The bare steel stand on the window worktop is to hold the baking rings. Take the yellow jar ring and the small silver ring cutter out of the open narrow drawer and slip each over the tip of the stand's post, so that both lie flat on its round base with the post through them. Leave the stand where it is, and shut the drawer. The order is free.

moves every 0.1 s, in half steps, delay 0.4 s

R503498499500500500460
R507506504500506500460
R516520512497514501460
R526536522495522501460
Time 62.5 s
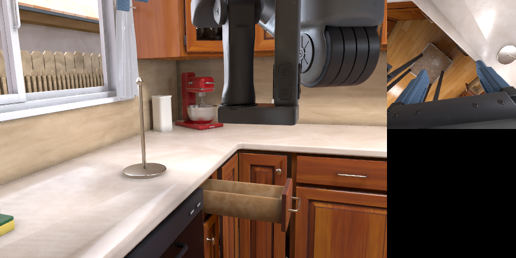C510 R467464425494600496448500585094e531444482

R533548531493530500460
R536558537492536498460
R538560538490536497462
R541560538490536497500
R541560538491538495500
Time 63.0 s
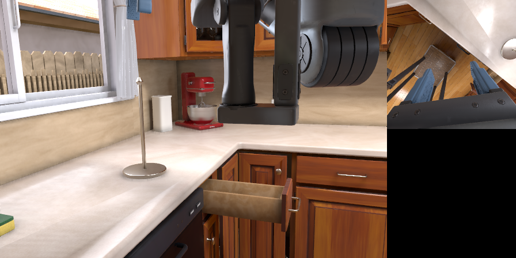C510 R470470428493600494458502591068e536447485

R539558537492536493500
R541560538491536492500
R539558537491536492500
R539558537492536490500
R540558535493536489500
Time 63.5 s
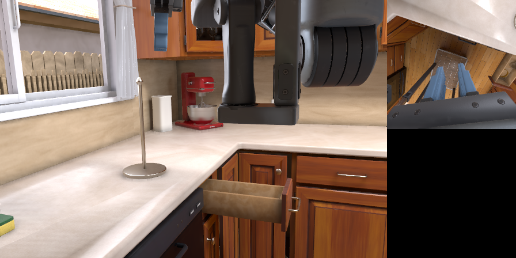C510 R481489440494599487495512599026e557459493

R541558538494536487500
R541556540495536485500
R541554540495534485500
R542552543497534485500
R542550548498534483500
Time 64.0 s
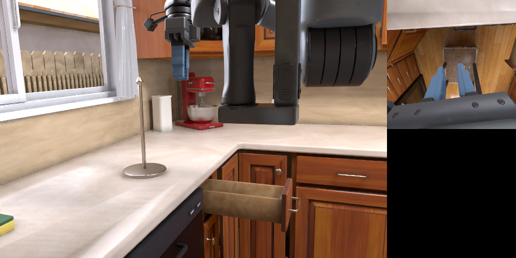C510 R490504449497598481527519595026e571467495

R541546549498534483500
R541542552498534483500
R545538554501534482500
R545538558504534481500
R544534560505532480500
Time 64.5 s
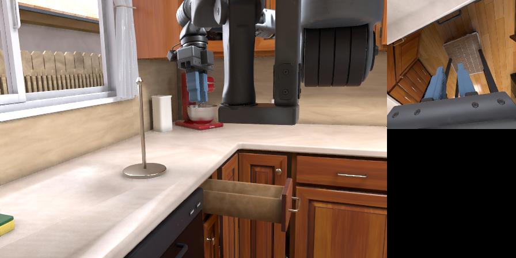C510 R502521463506597477561515578026e587474494

R544530563506532478500
R543526565508530479500e515498495
R544524567509530480500
R546524571511532481500
R545522570514530480500
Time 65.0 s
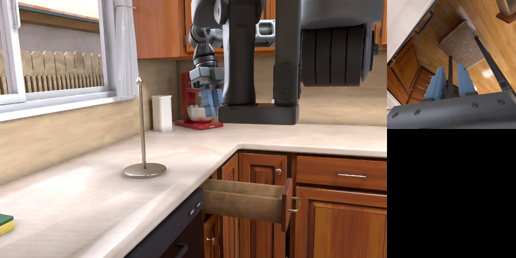C510 R512530478515596475582503558026e594474492

R545522570515530479500
R543522569517530480500
R543522569517528482500
R542522571519528483500
R542522571521528484500
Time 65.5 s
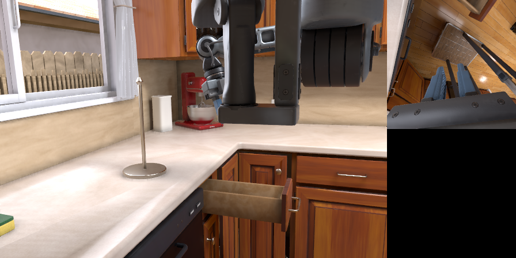C510 R525539499527594478594480528026e597472490

R541522568523526484500e494504503
R541522568525526485500
R541522568526526487500
R540522567527526490500
R536526565528526491500
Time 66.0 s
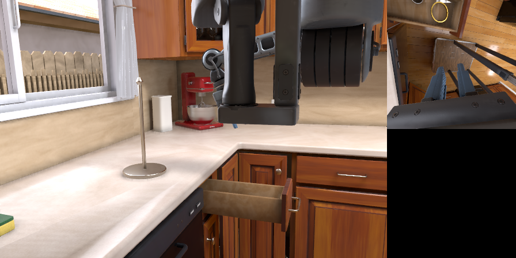C510 R536545518537592485593462498026e596472490

R533532559529524494500
R530540552530524497500
R524548542531524499500
R519558534530526501500
R515568525529526506500
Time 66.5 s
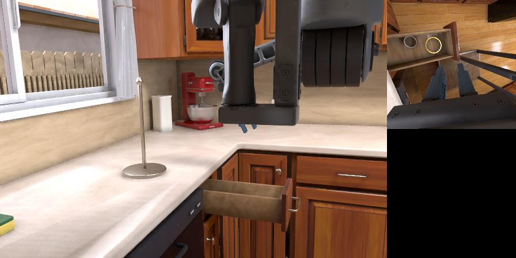C510 R546553537544590497584458466026e594474491

R510576518529524510500
R505586507528524512500
R500594500524526514500e517568498
R498598496523526516500e515574495
R497598494520524517500e518574490
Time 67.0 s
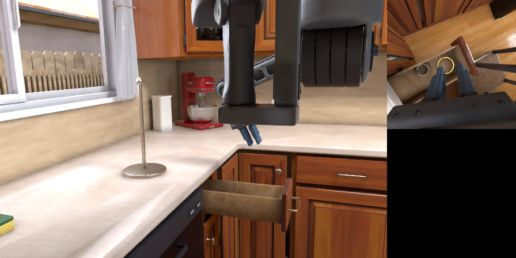C510 R551569546543590509574471439026e595481492

R496584491516520516500e516562488
R498558492512514512500
R499530495508508507500
hold
R501498498
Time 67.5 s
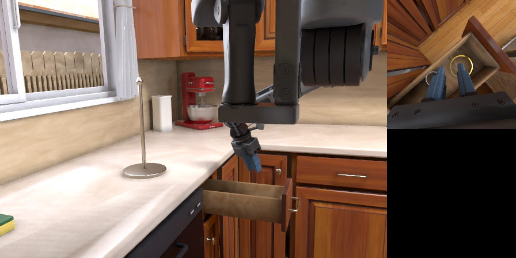C510 R551597546533592519558496419026e600502490

hold
hold
hold
hold
R503492495
hold
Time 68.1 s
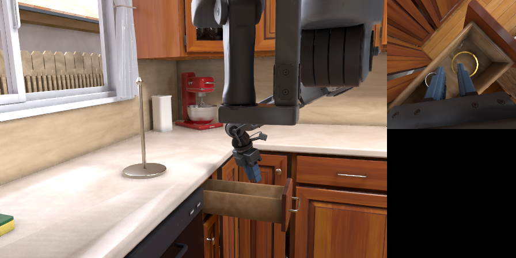C510 R551601545531593521555500417026e600505490

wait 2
R502514501
R503534502
R505554503
R505564503
R503566502
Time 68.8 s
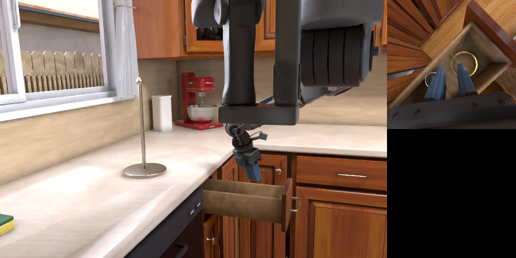C510 R551601545531593521555500417026e601505490

R503562499
R501550498
R502538497
R501526498
R501520498
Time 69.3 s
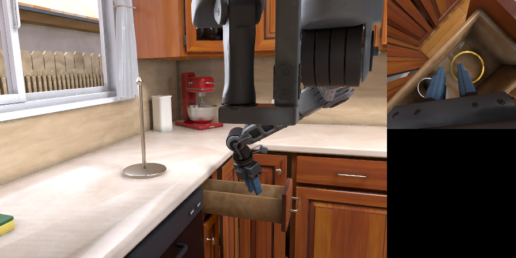C510 R552618546531593520555500417026e596517489

R499510497
hold
hold
R501496498
R501496498500500500495
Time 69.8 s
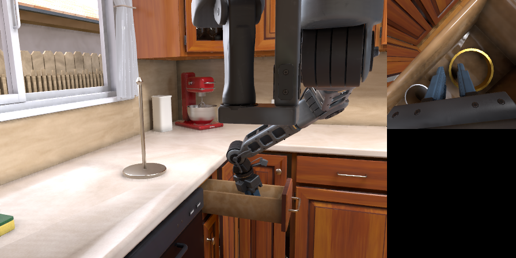C510 R552627546531593520555500417026e593522489

hold
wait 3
R501496498500500500495
hold
R501496498500500500495
hold
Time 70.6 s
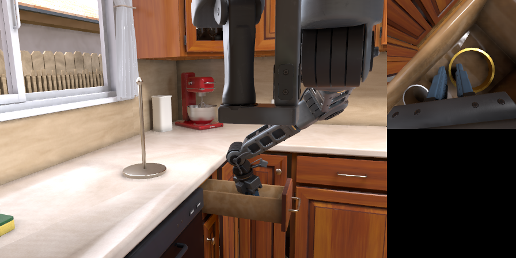C510 R552627546531593520555500417021e593522489

R501496498502500501497
hold
R501496498500500500497
R501494498
R501474498500500500497
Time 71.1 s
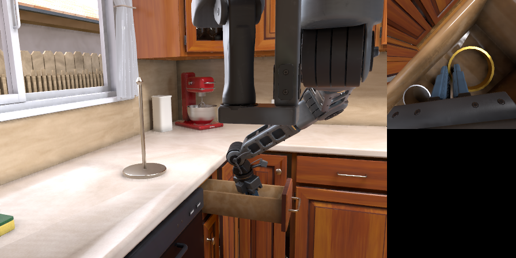C510 R552627546531593521555500417011e593522488

R501448498
R501418498
R501400498
R497392501501492498500
R491390499503482495500
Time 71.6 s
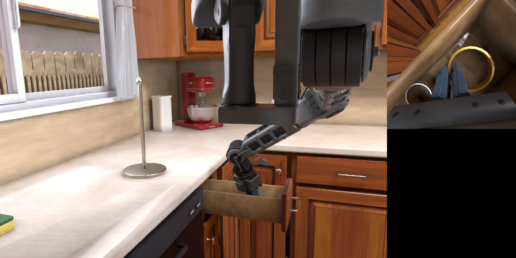C510 R552624546531593521555500417011e594521489

R487386499502474492500
R480386498503470490500
R479388497505468491500
R476392498505466491500
R469394498505464491500
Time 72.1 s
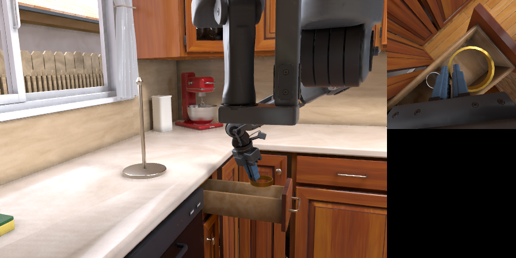C510 R550595546531591526565500424011e601500490

R459396495504464493500
R449402491501466494500
R442408492501464494500
R434414489502462497500
R430420489502464497500
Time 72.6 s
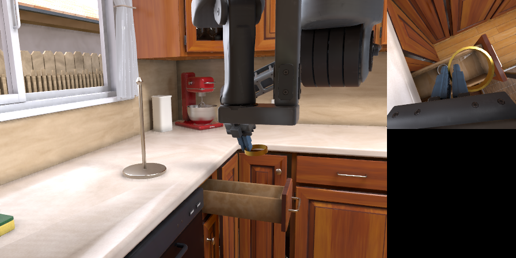C510 R542569546528588539584497446011e602483489

R426422487502464497500
R424422488502464497500
R425424486502464497500e479486504
R425424486502464497500e478494506
R426424487502464497500e475486504
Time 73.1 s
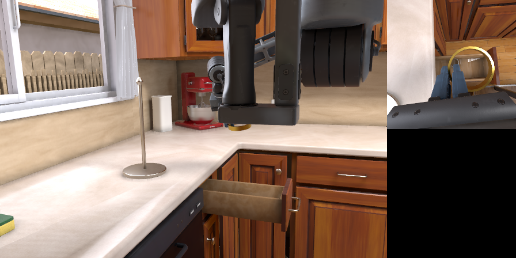C510 R523544544516586549598493480011e596464488

R423422485502462497500e474500508
R423424485502462497500e474502508
R425424486502464497500e468492507
R425422486504464498500e466504510
R425422486504464498500e463506511
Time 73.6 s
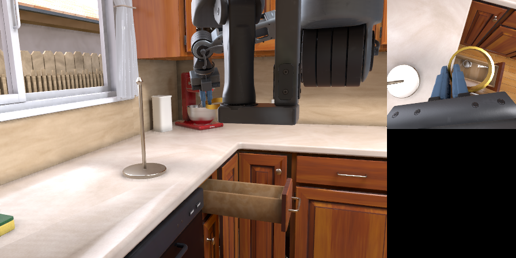C510 R502524540501584554598489514011e589461490

R423426485504464498500e458496508
R420426483503464499500e452504511
R415436483503468499500e442510512
R411446482503472499500
R409460481503480499500
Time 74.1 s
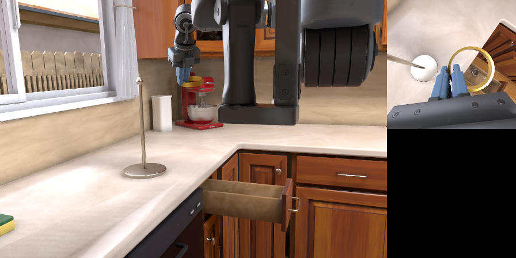C510 R484506538487583554589486543011e582461492

R410474480503486499500
R410488480503490499500
R416496481502494501500
R435500485
R455502490
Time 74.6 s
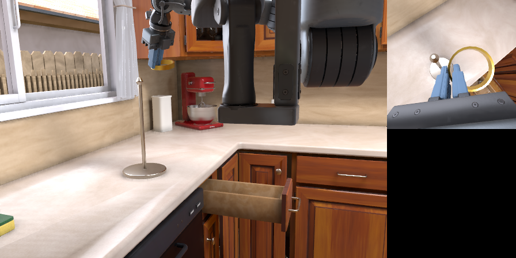C510 R457492533475583550575484564011e561460494

R478500494
hold
R502496497502500501500
hold
R502498497
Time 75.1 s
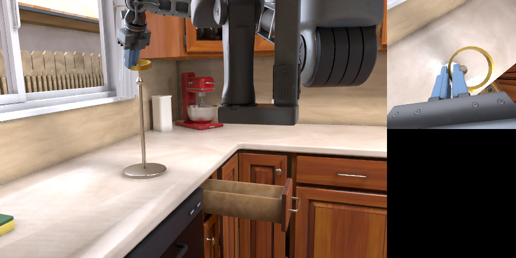C510 R441493530473583550573484566011e546460493

R502514492
R503536488
R502550489
R501554494
R502558497
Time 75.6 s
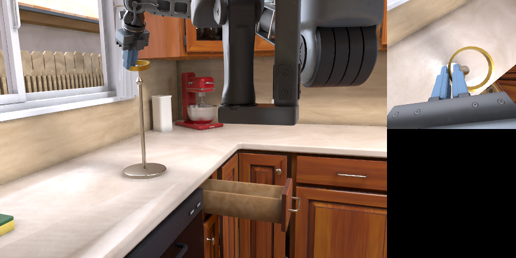C510 R441494530473582550573483566011e547460493

R502564497
R501574498
R501588498
R502596497
R502598497
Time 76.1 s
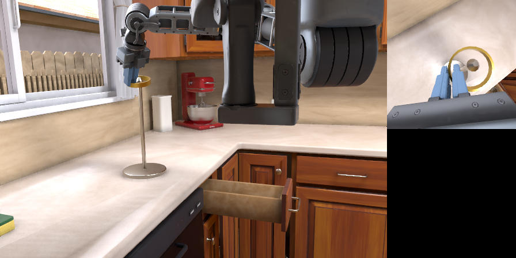C510 R441511528473582550573484566011e548468496

R502598497
R502598497
R501594498
R503596499
R503590499496500500500
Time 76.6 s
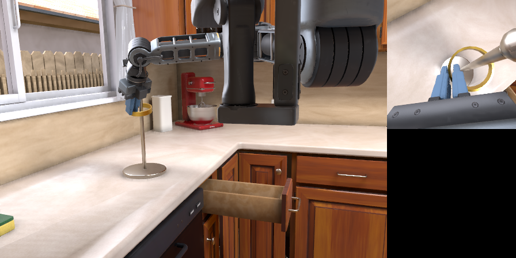C510 R441537528473582550573484566011e548483498

R503586499491498499500
R504578500488498500500
R503572502486500501500
R505566503487500499500
R504558500489500498500
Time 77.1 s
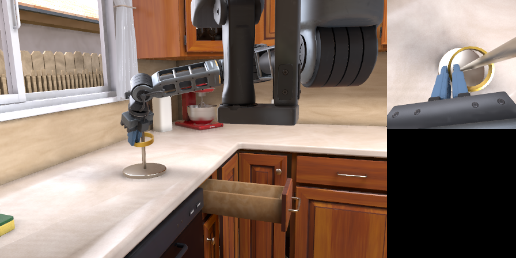C510 R441561529473583548573485567011e547495498

R504542500
R503522499
R501508498
hold
hold
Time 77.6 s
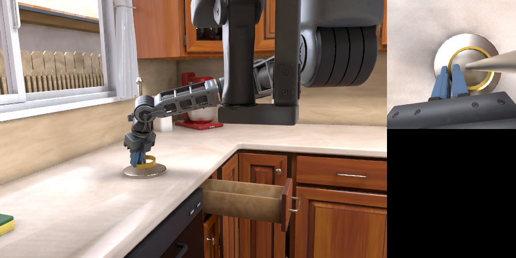C510 R442580529474588538573492568011e546507497

R501496498500500500509
hold
hold
hold
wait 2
R503472495
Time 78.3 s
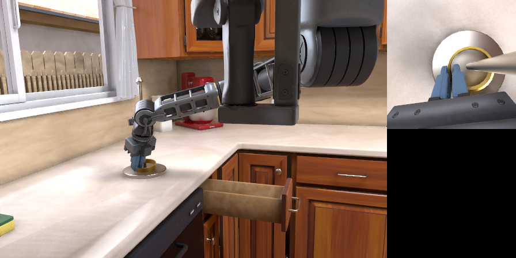C510 R442582530474589538573492568011e545509497

R508450491
R517444480503500506500
R528452463506500510500
R544452445507500516500
R556454436507498520500
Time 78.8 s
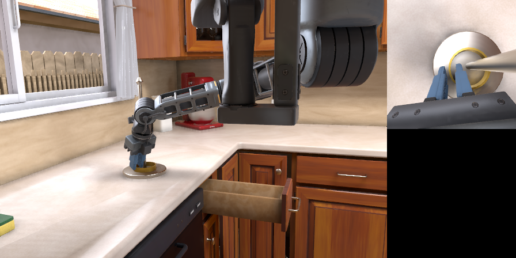C510 R442579529474588539573492568020e546508497

R570462451506494517500
R582472474502492513500
R592484505498492503500
R602494527495490497500e605472483
R605500538494488494500e598464479
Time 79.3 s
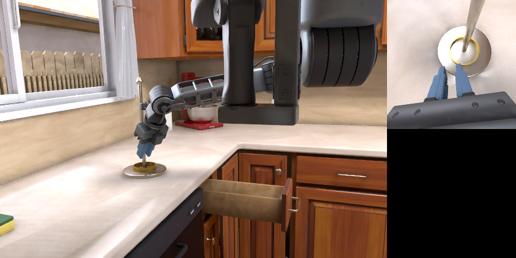C510 R455566516461581543572498569020e568504498

R607500542494486494500
R607498542492486493500
R607496542492488493500
R606498541495488493500
R607498539495488493500
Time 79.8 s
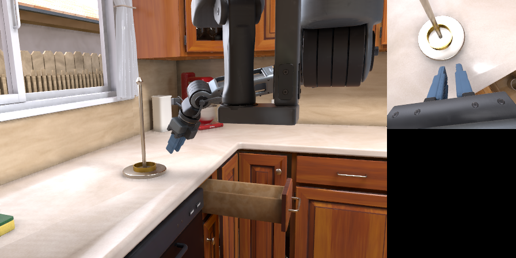C510 R481564523458583536565500576020e595498493

R607498539495488493500
R606502541495488493500
R604512540495488493500
R600526535497486494500
R590550529496486495500
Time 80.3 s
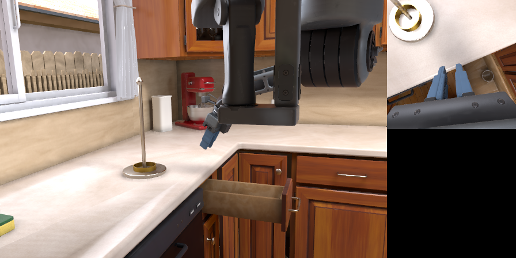C510 R510565534459587527556500583020e614490483

R576570521498486496500
R554590511499488497500
R537600503499490497500
R520602498501490498500
R513598494501492498500
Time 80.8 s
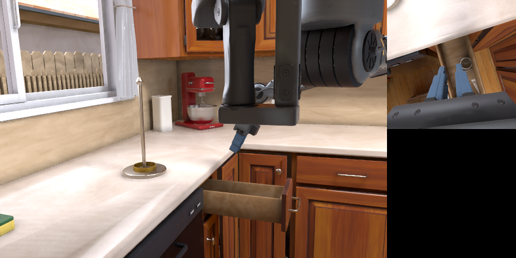C510 R533573543461590520546501589020e623493477

R509574493501494498500
R506548494
R504522498502498501500
hold
R501496498500500500500
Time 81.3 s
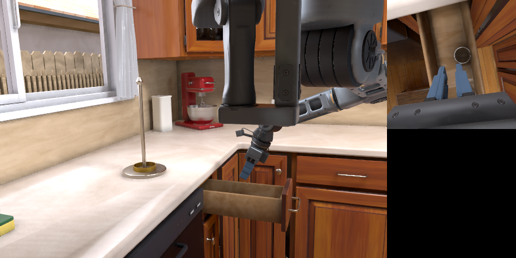C510 R540602544461591515537500593020e622512475

hold
R498498499500500500504
R489510507
R476526518
R466542526
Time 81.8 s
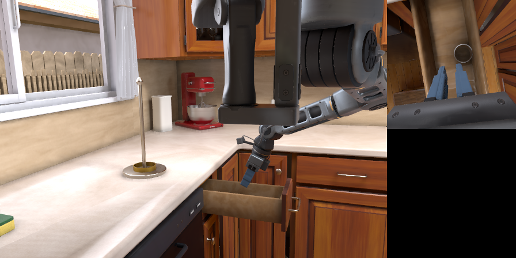C510 R540605544461591515537500593020e621514475

R467548529
R476548518
R489544507
R498536499
R498526492
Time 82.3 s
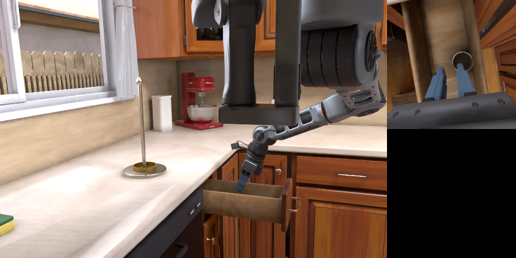C510 R534614549460591515536501593024e612521480

R497510482
R493502473500498500500
R490498469500496500500
R489498468500496500500
R490498469500496500500
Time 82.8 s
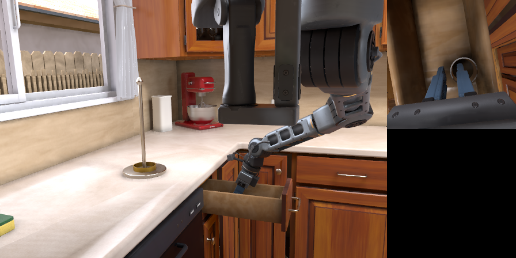C510 R532623549461591515536500593024e608527480

R493494477
R497478489
R504466500
R510464506501500505500
R517470507504502509500
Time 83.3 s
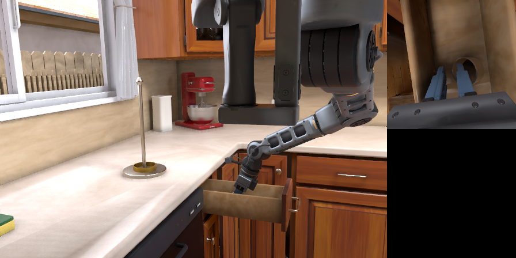C510 R529623542460591514534500594024e610526479

R524478510505504515500
R529486510506504517500
R527490509506502517500
R520492505505502515500
R512494503
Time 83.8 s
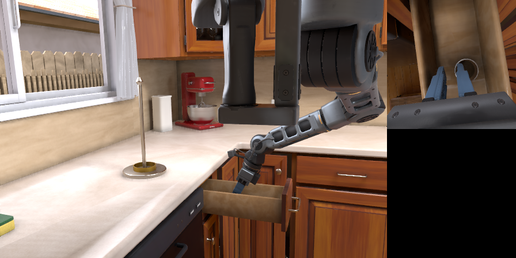C510 R532616544455588517535500594024e616524476

hold
hold
hold
R501498498503500506540
R502498501505500512540
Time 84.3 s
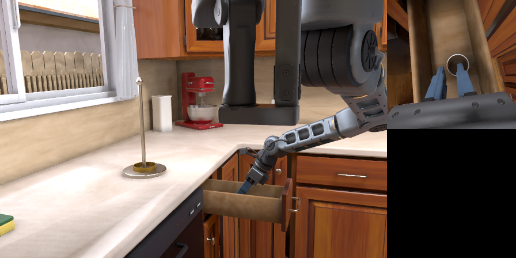C510 R537615546447582521537500593024e621528470

R502500501505500512540
R500498500505500512540
R500498500505500515540
R503498502505500515537
R502500501506500513500
R502498501506500513500
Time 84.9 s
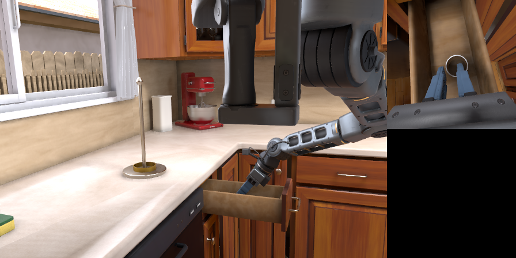C510 R537615546441578523537500593024e622534466

R502498501505500515500
R502498501505500515500
R497502501505500512500
R492506502504500509500
R482512508
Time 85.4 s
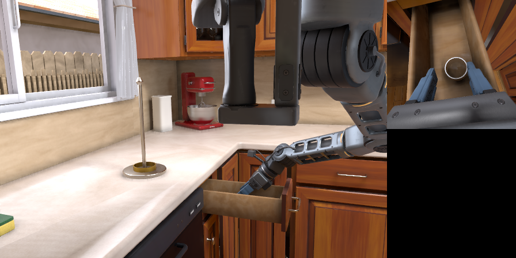C510 R537616547433569526536500593065e622542460

R474518508
R473518510
R477514507
R486506504
hold
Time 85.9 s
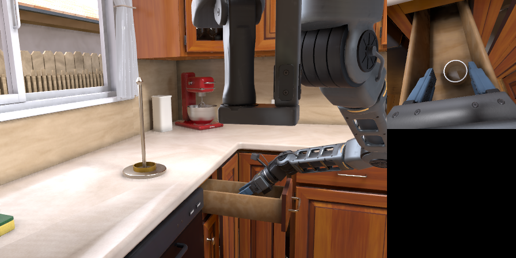C510 R535618548426562528536500593066e618550457

hold
hold
R502496497500500500497
R502496497500500500497
hold
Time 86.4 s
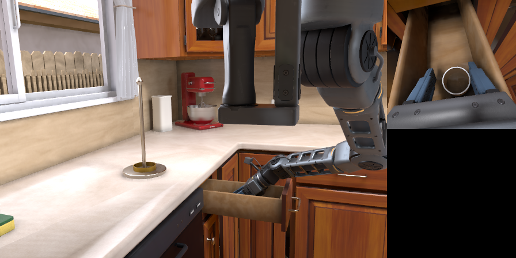C510 R530622550427562529536500593066e614552459

hold
R501496498500500500497
R501496498500500500497
hold
R501498498502500501497
hold
R501496498500500500497
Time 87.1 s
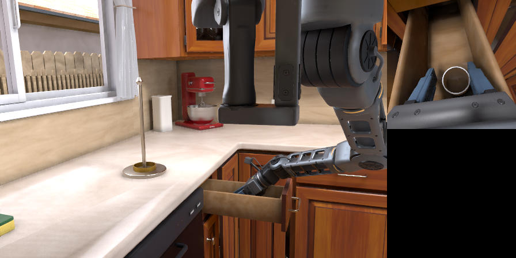C510 R530622550427562528537501593060e614552459

hold
R501496498500500500497
hold
R501496498500500500497
hold
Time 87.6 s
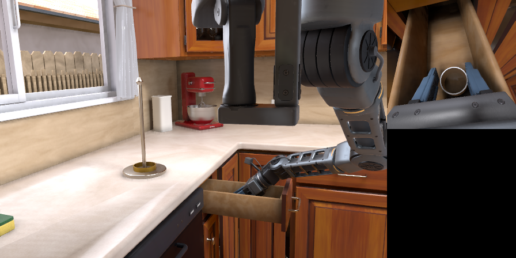C510 R530622550427562529536500593054e614552459

R501496498500500500497
hold
R501496498500500500497
R500484496500500500497
R499462490500500500497
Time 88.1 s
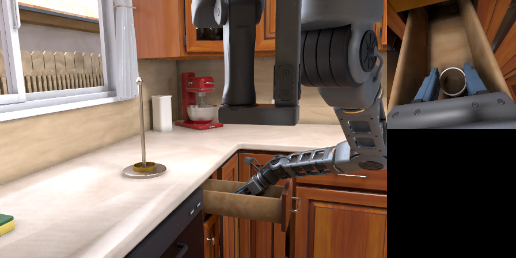C510 R530622550427562529536500593048e614552459

R497434489502500501497
R498408492502500501497
R500394496498500499497
R501388498498498496497
R499388497499494495497e528426519
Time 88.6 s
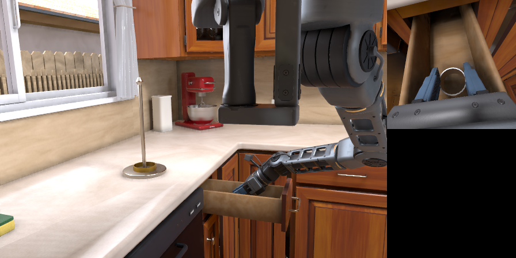C510 R530617549427562529537500593047e616550459

R499388497499492495497e522428518
R499386497499492495497
R495386497497492494500
R486388496497492494497
R478390494498492496497
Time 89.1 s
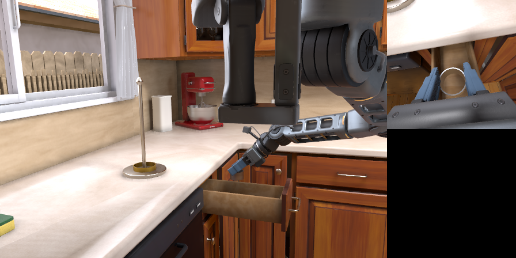C510 R529589548428564527534500594047e626531463

R467392492499492497497
R458396492501492498500
R446402489500492500500
R439406490499492502500
R433410488501492503500
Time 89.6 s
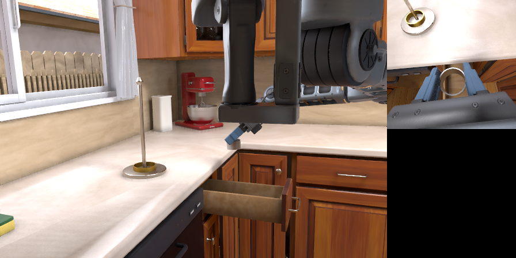C510 R526560548430568520528500596047e629510470

R431412487501492503500
R432412486501492503500
R431410487501494503500
R433410488501494503500
R434412487501492503500
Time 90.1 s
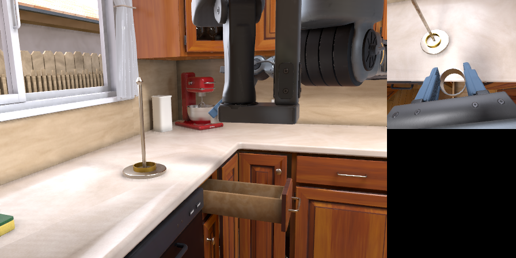C510 R510536545429568515521500598047e622495477

R432412486501492503500
R431410487501492503500
R429412486501492503500
R426418484501494503500
R419430485502496504500
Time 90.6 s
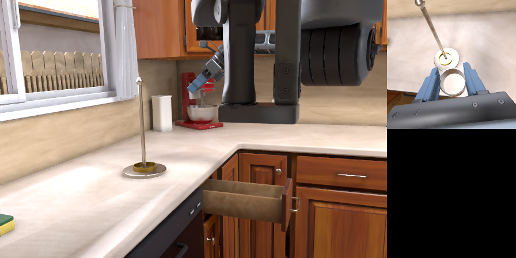C510 R491513543426567510514501599047e610482485

R414446485501496505500
R411462485502496508500
R411478485502498508500
R422490487500500507500
R442496489500500507497
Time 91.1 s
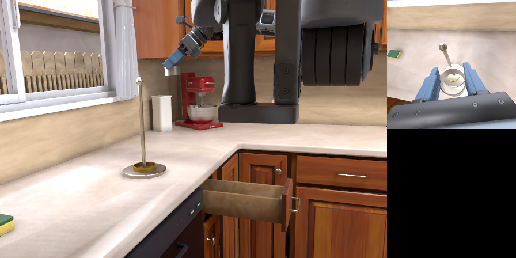C510 R468492539424565505507500600047e590471492

R467498492501500505497
R487496495501500503497
R499496497500500500497
R504496498500500500497
R502496497500500500497
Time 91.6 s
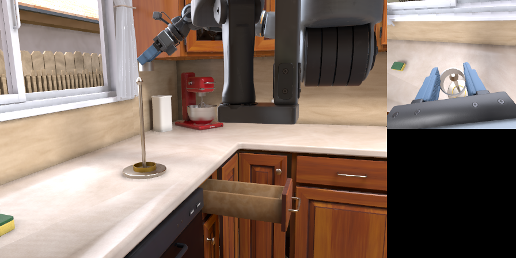C510 R450489537420560505506500600047e577471495

R502496497500500500497
R502496497500500500497
R504496498502500501497
R502496497502500501497
R501496498500500500497
hold
R502496497500500500497
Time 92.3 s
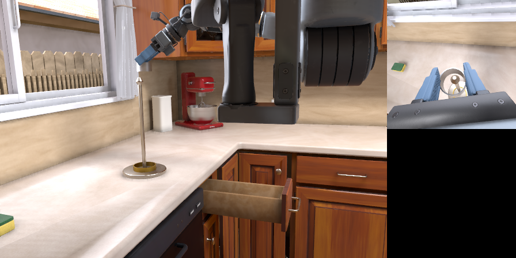C510 R449489536420560504506500600047e577471495

R495500497
R480508498
R473522498500500500497
R479534497
R489540498
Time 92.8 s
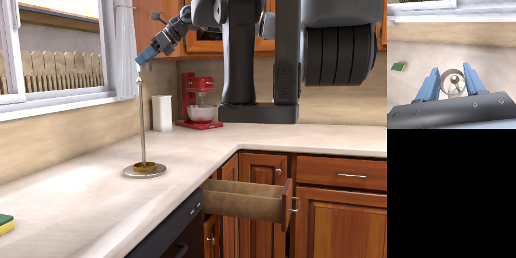C510 R449490537420560505506500600047e576471496

R498546496
R500552496
R502558497
R502570497
R504588498
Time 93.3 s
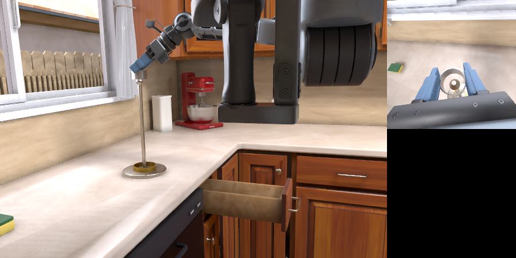C510 R444498537420560505506500600047e573476497

R504598498e503544502
R501600498e502548501
R502600497
R502602497500500500497
R502598497
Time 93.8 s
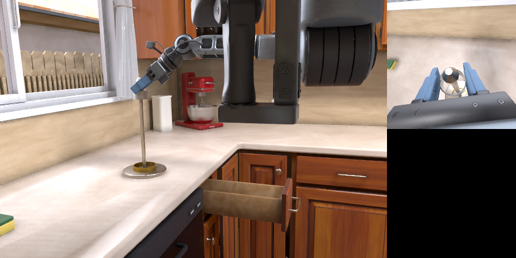C510 R444516537420560504506500600047e574485498

R502596497501500498500
R503590495
R504584493501500498497
R504578493
R503574495
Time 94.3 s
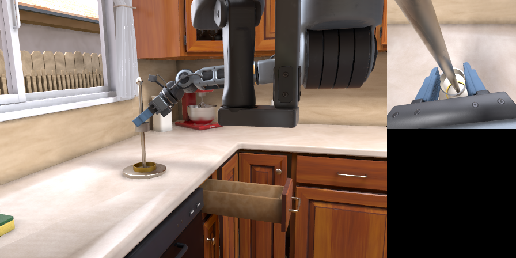C510 R444545537420560504506501600047e574500498

R501562494499500497500
R502544497
R501528498
R503522499
R502514497
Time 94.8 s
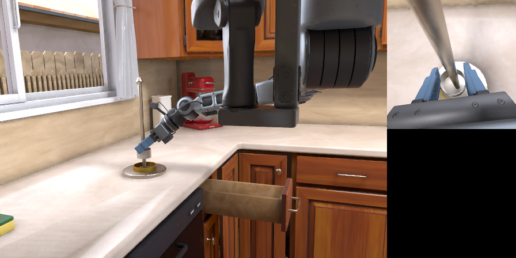C510 R444570536421561504506500600047e571515496

R502504497502502501497
hold
R501498498500500500497
R501498498500498500497
R501498498500500500497
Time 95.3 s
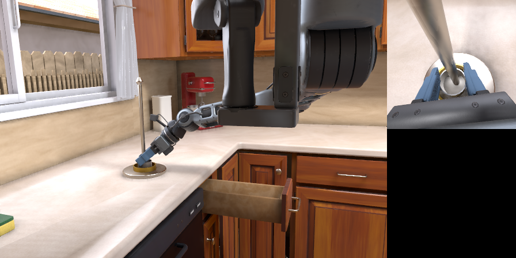C510 R444577536421562505506500600047e570519495

R501498498500500500497
R501498498500500500497
R502498497500500500497
R502498497500500500497
R501498498500500500497
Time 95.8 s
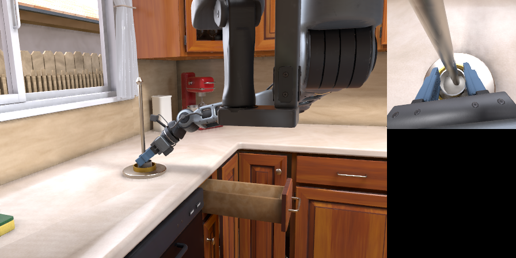C510 R444577536421561505506500600047e570519495

R501498498500500500515
hold
hold
hold
hold
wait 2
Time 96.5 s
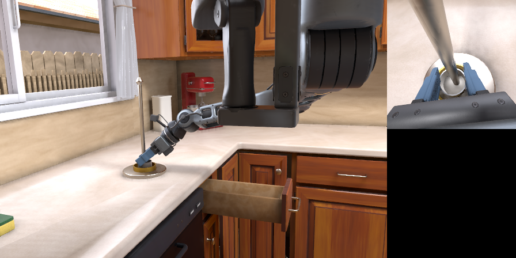C510 R444577536421561505506500600046e570519495

hold
R514492496
R535486495
R556476496501500498500
R570468495
R578458493500500496500
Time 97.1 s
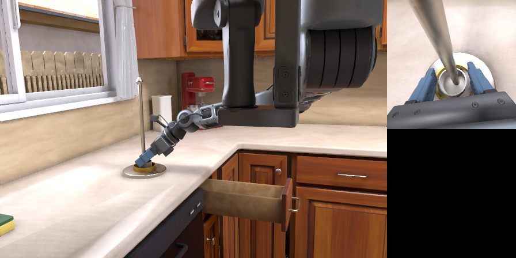C510 R445577536421561505506500600061e571519495

R581452492498500492500
R570452495499500490500
R551464495500498493500
R531476495
R515488497
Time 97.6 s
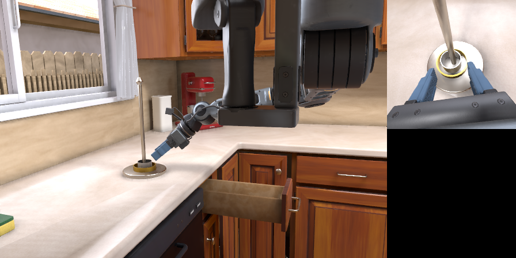C510 R464569535424564505507500600061e588511493

hold
hold
hold
R522496494499492497497
R546496490500484496497
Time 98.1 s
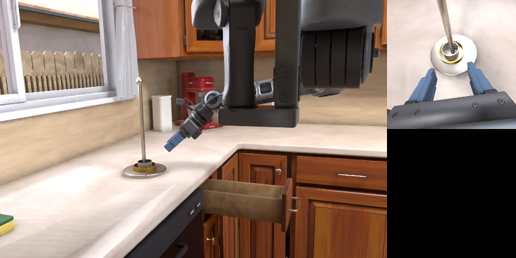C510 R471564534426567504506500600061e595506492

R570500488500476496500
R585502485500470493500
R597502485500466493500
R601500485500464493497
R602502483502464492500
R601502485502464492497
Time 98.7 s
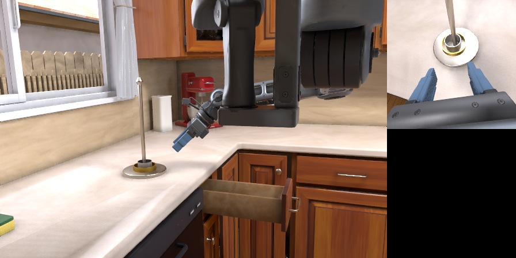C510 R480564533427569497495500600061e600509489

R604504484502462492500
R606506485502462492497
R606508485502464492500
R605510487504464493497
R603512486504464493500
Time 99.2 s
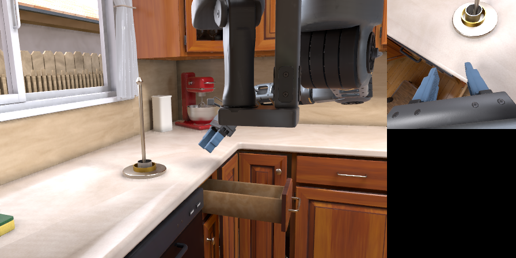C510 R506566529436573476464499593052e611512483

R605514487505464491497
R605516487505464491500
R607516488506464494497
R607518488506464494500
R607520488506464494497
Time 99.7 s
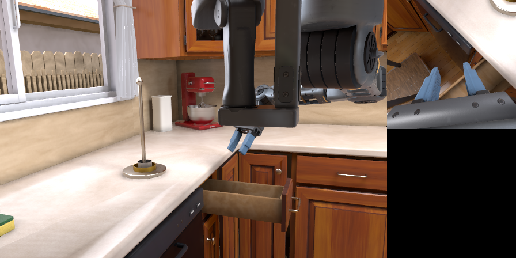C510 R533569526452578460436499576046e618510479

R604522489507464495500
R604524489507464495497
R600530491507464495500
R590540492506468497497
R570558495504474498500
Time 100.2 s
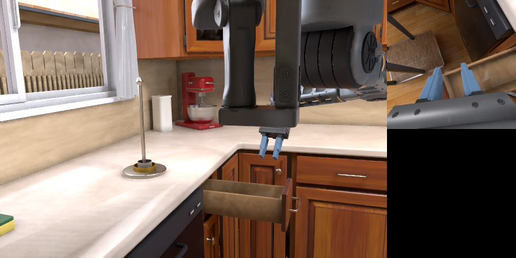C510 R564575523472583451413499549037e625509474

R546572497504482498497
R520580498
R505578499501496498497
R497562501
R496542500503500499497
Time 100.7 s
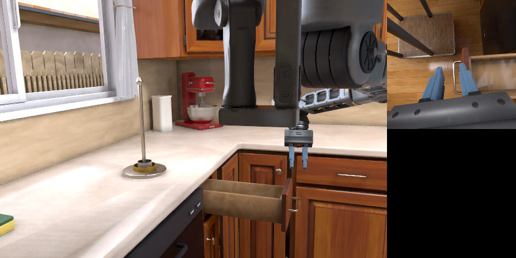C510 R586588522488586450403500523028e627512471

R499520497
R501504498500500500497
R501498498500500500500
R499496497500500500497
hold
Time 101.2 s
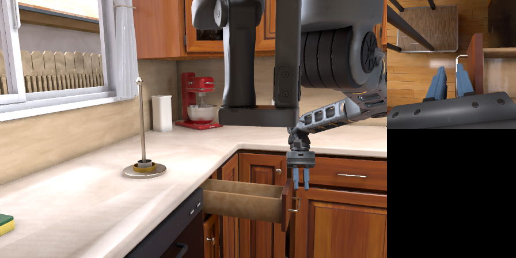C510 R587605522490586451402500520023e623520472

R501496498500500500497
hold
R501496498502500501497
R496496500
R479496504500500500497
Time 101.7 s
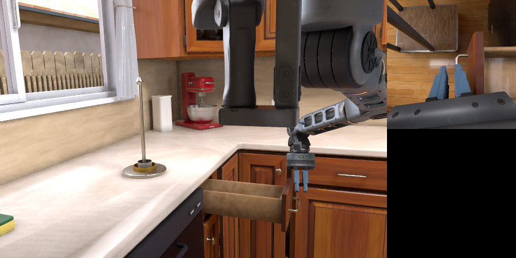C510 R587605522490586451402500520017e623520472

R464498509
R463498511500504500497
R466500510500510500500
R463502511497520501500
R457506514496526502500
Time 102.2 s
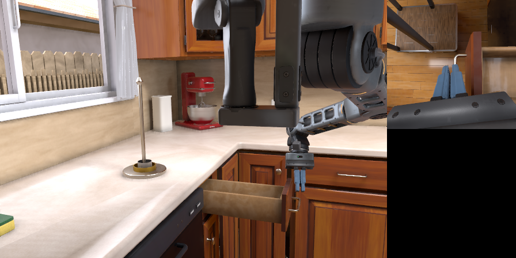C510 R585605522490587451402500520005e622520473

R454508515496530502500
R449510516496534502500
R446510517496536502500
R448512518496536502500
R445516519494538506500
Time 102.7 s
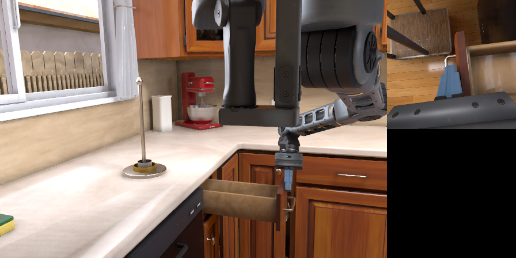C510 R574606526482585451406500535000e615524477

R448510518495540504500
R453504517497538505500
R452500518497536505500
R454498519498536503500
R456498520498536503500
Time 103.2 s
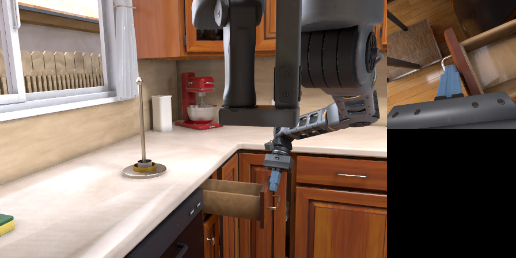C510 R562608531467583455419500559000e611527478

R457498521500536504500
R455496522500536504500
R455496522499536506500
R454496524499536506500
R454496524500536504500
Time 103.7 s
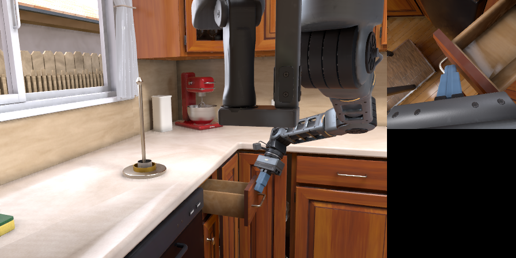C510 R550609536451580465443501582000e610531477

R455496525501536505500
R456496523501536505500
R459496522501534505500
R463496520501530505500
R466496519500524504500
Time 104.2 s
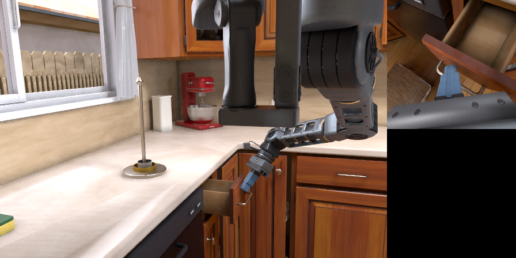C510 R537609542439577483474501597000e610536474

R464496518501516503500
R458496520502508501500
R453496521
R453496521
R459494518
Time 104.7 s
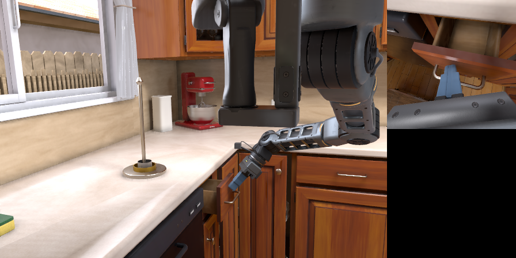C510 R526609547433574499500501600000e609538474

R469494514
R471494513
R477494512
R486494508
hold
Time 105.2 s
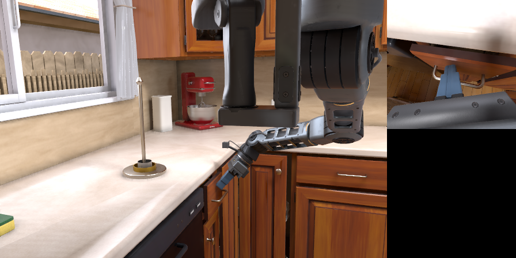C510 R516609551433574500502501600000e602538478

hold
R514492496503502502540
R537488489503502502540
R561476478502502497540
R570460471500500493540
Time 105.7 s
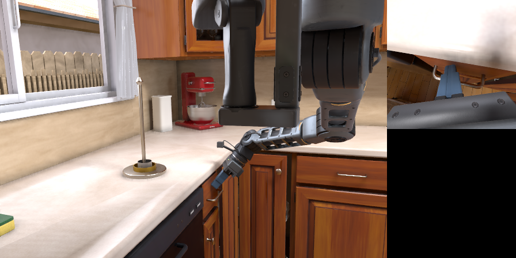C510 R512609553434575500502501600000e598537480

R568444470500500488540
R560436477499500486540
R545444482498498487540
R530460488499498490540
R517478491500500496540
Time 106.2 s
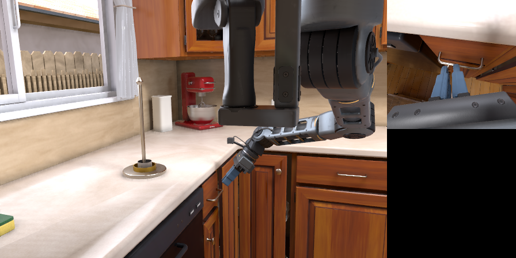C510 R526602548437578502503500600019e613532475

R506490494500500500540
R499496497500500500539
hold
R501496498
hold
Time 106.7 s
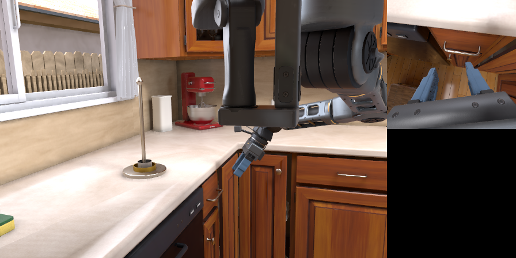C510 R533594545443582502503500600064e619523474

hold
hold
hold
hold
hold
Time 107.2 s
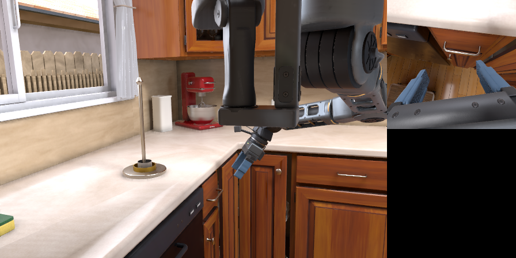C510 R533594545443582502503500600094e619523474

hold
hold
hold
hold
hold
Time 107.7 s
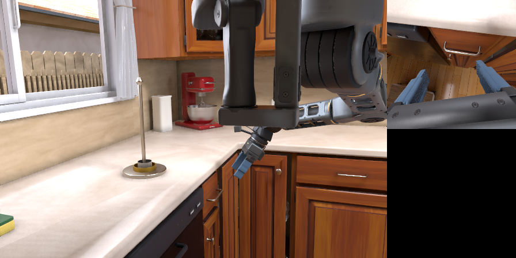C510 R533594545443582502503500600094e619523474

hold
hold
hold
hold
hold
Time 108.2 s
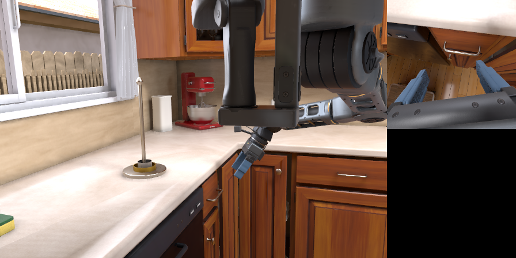C510 R533594545443582502503500600094e619523474

done
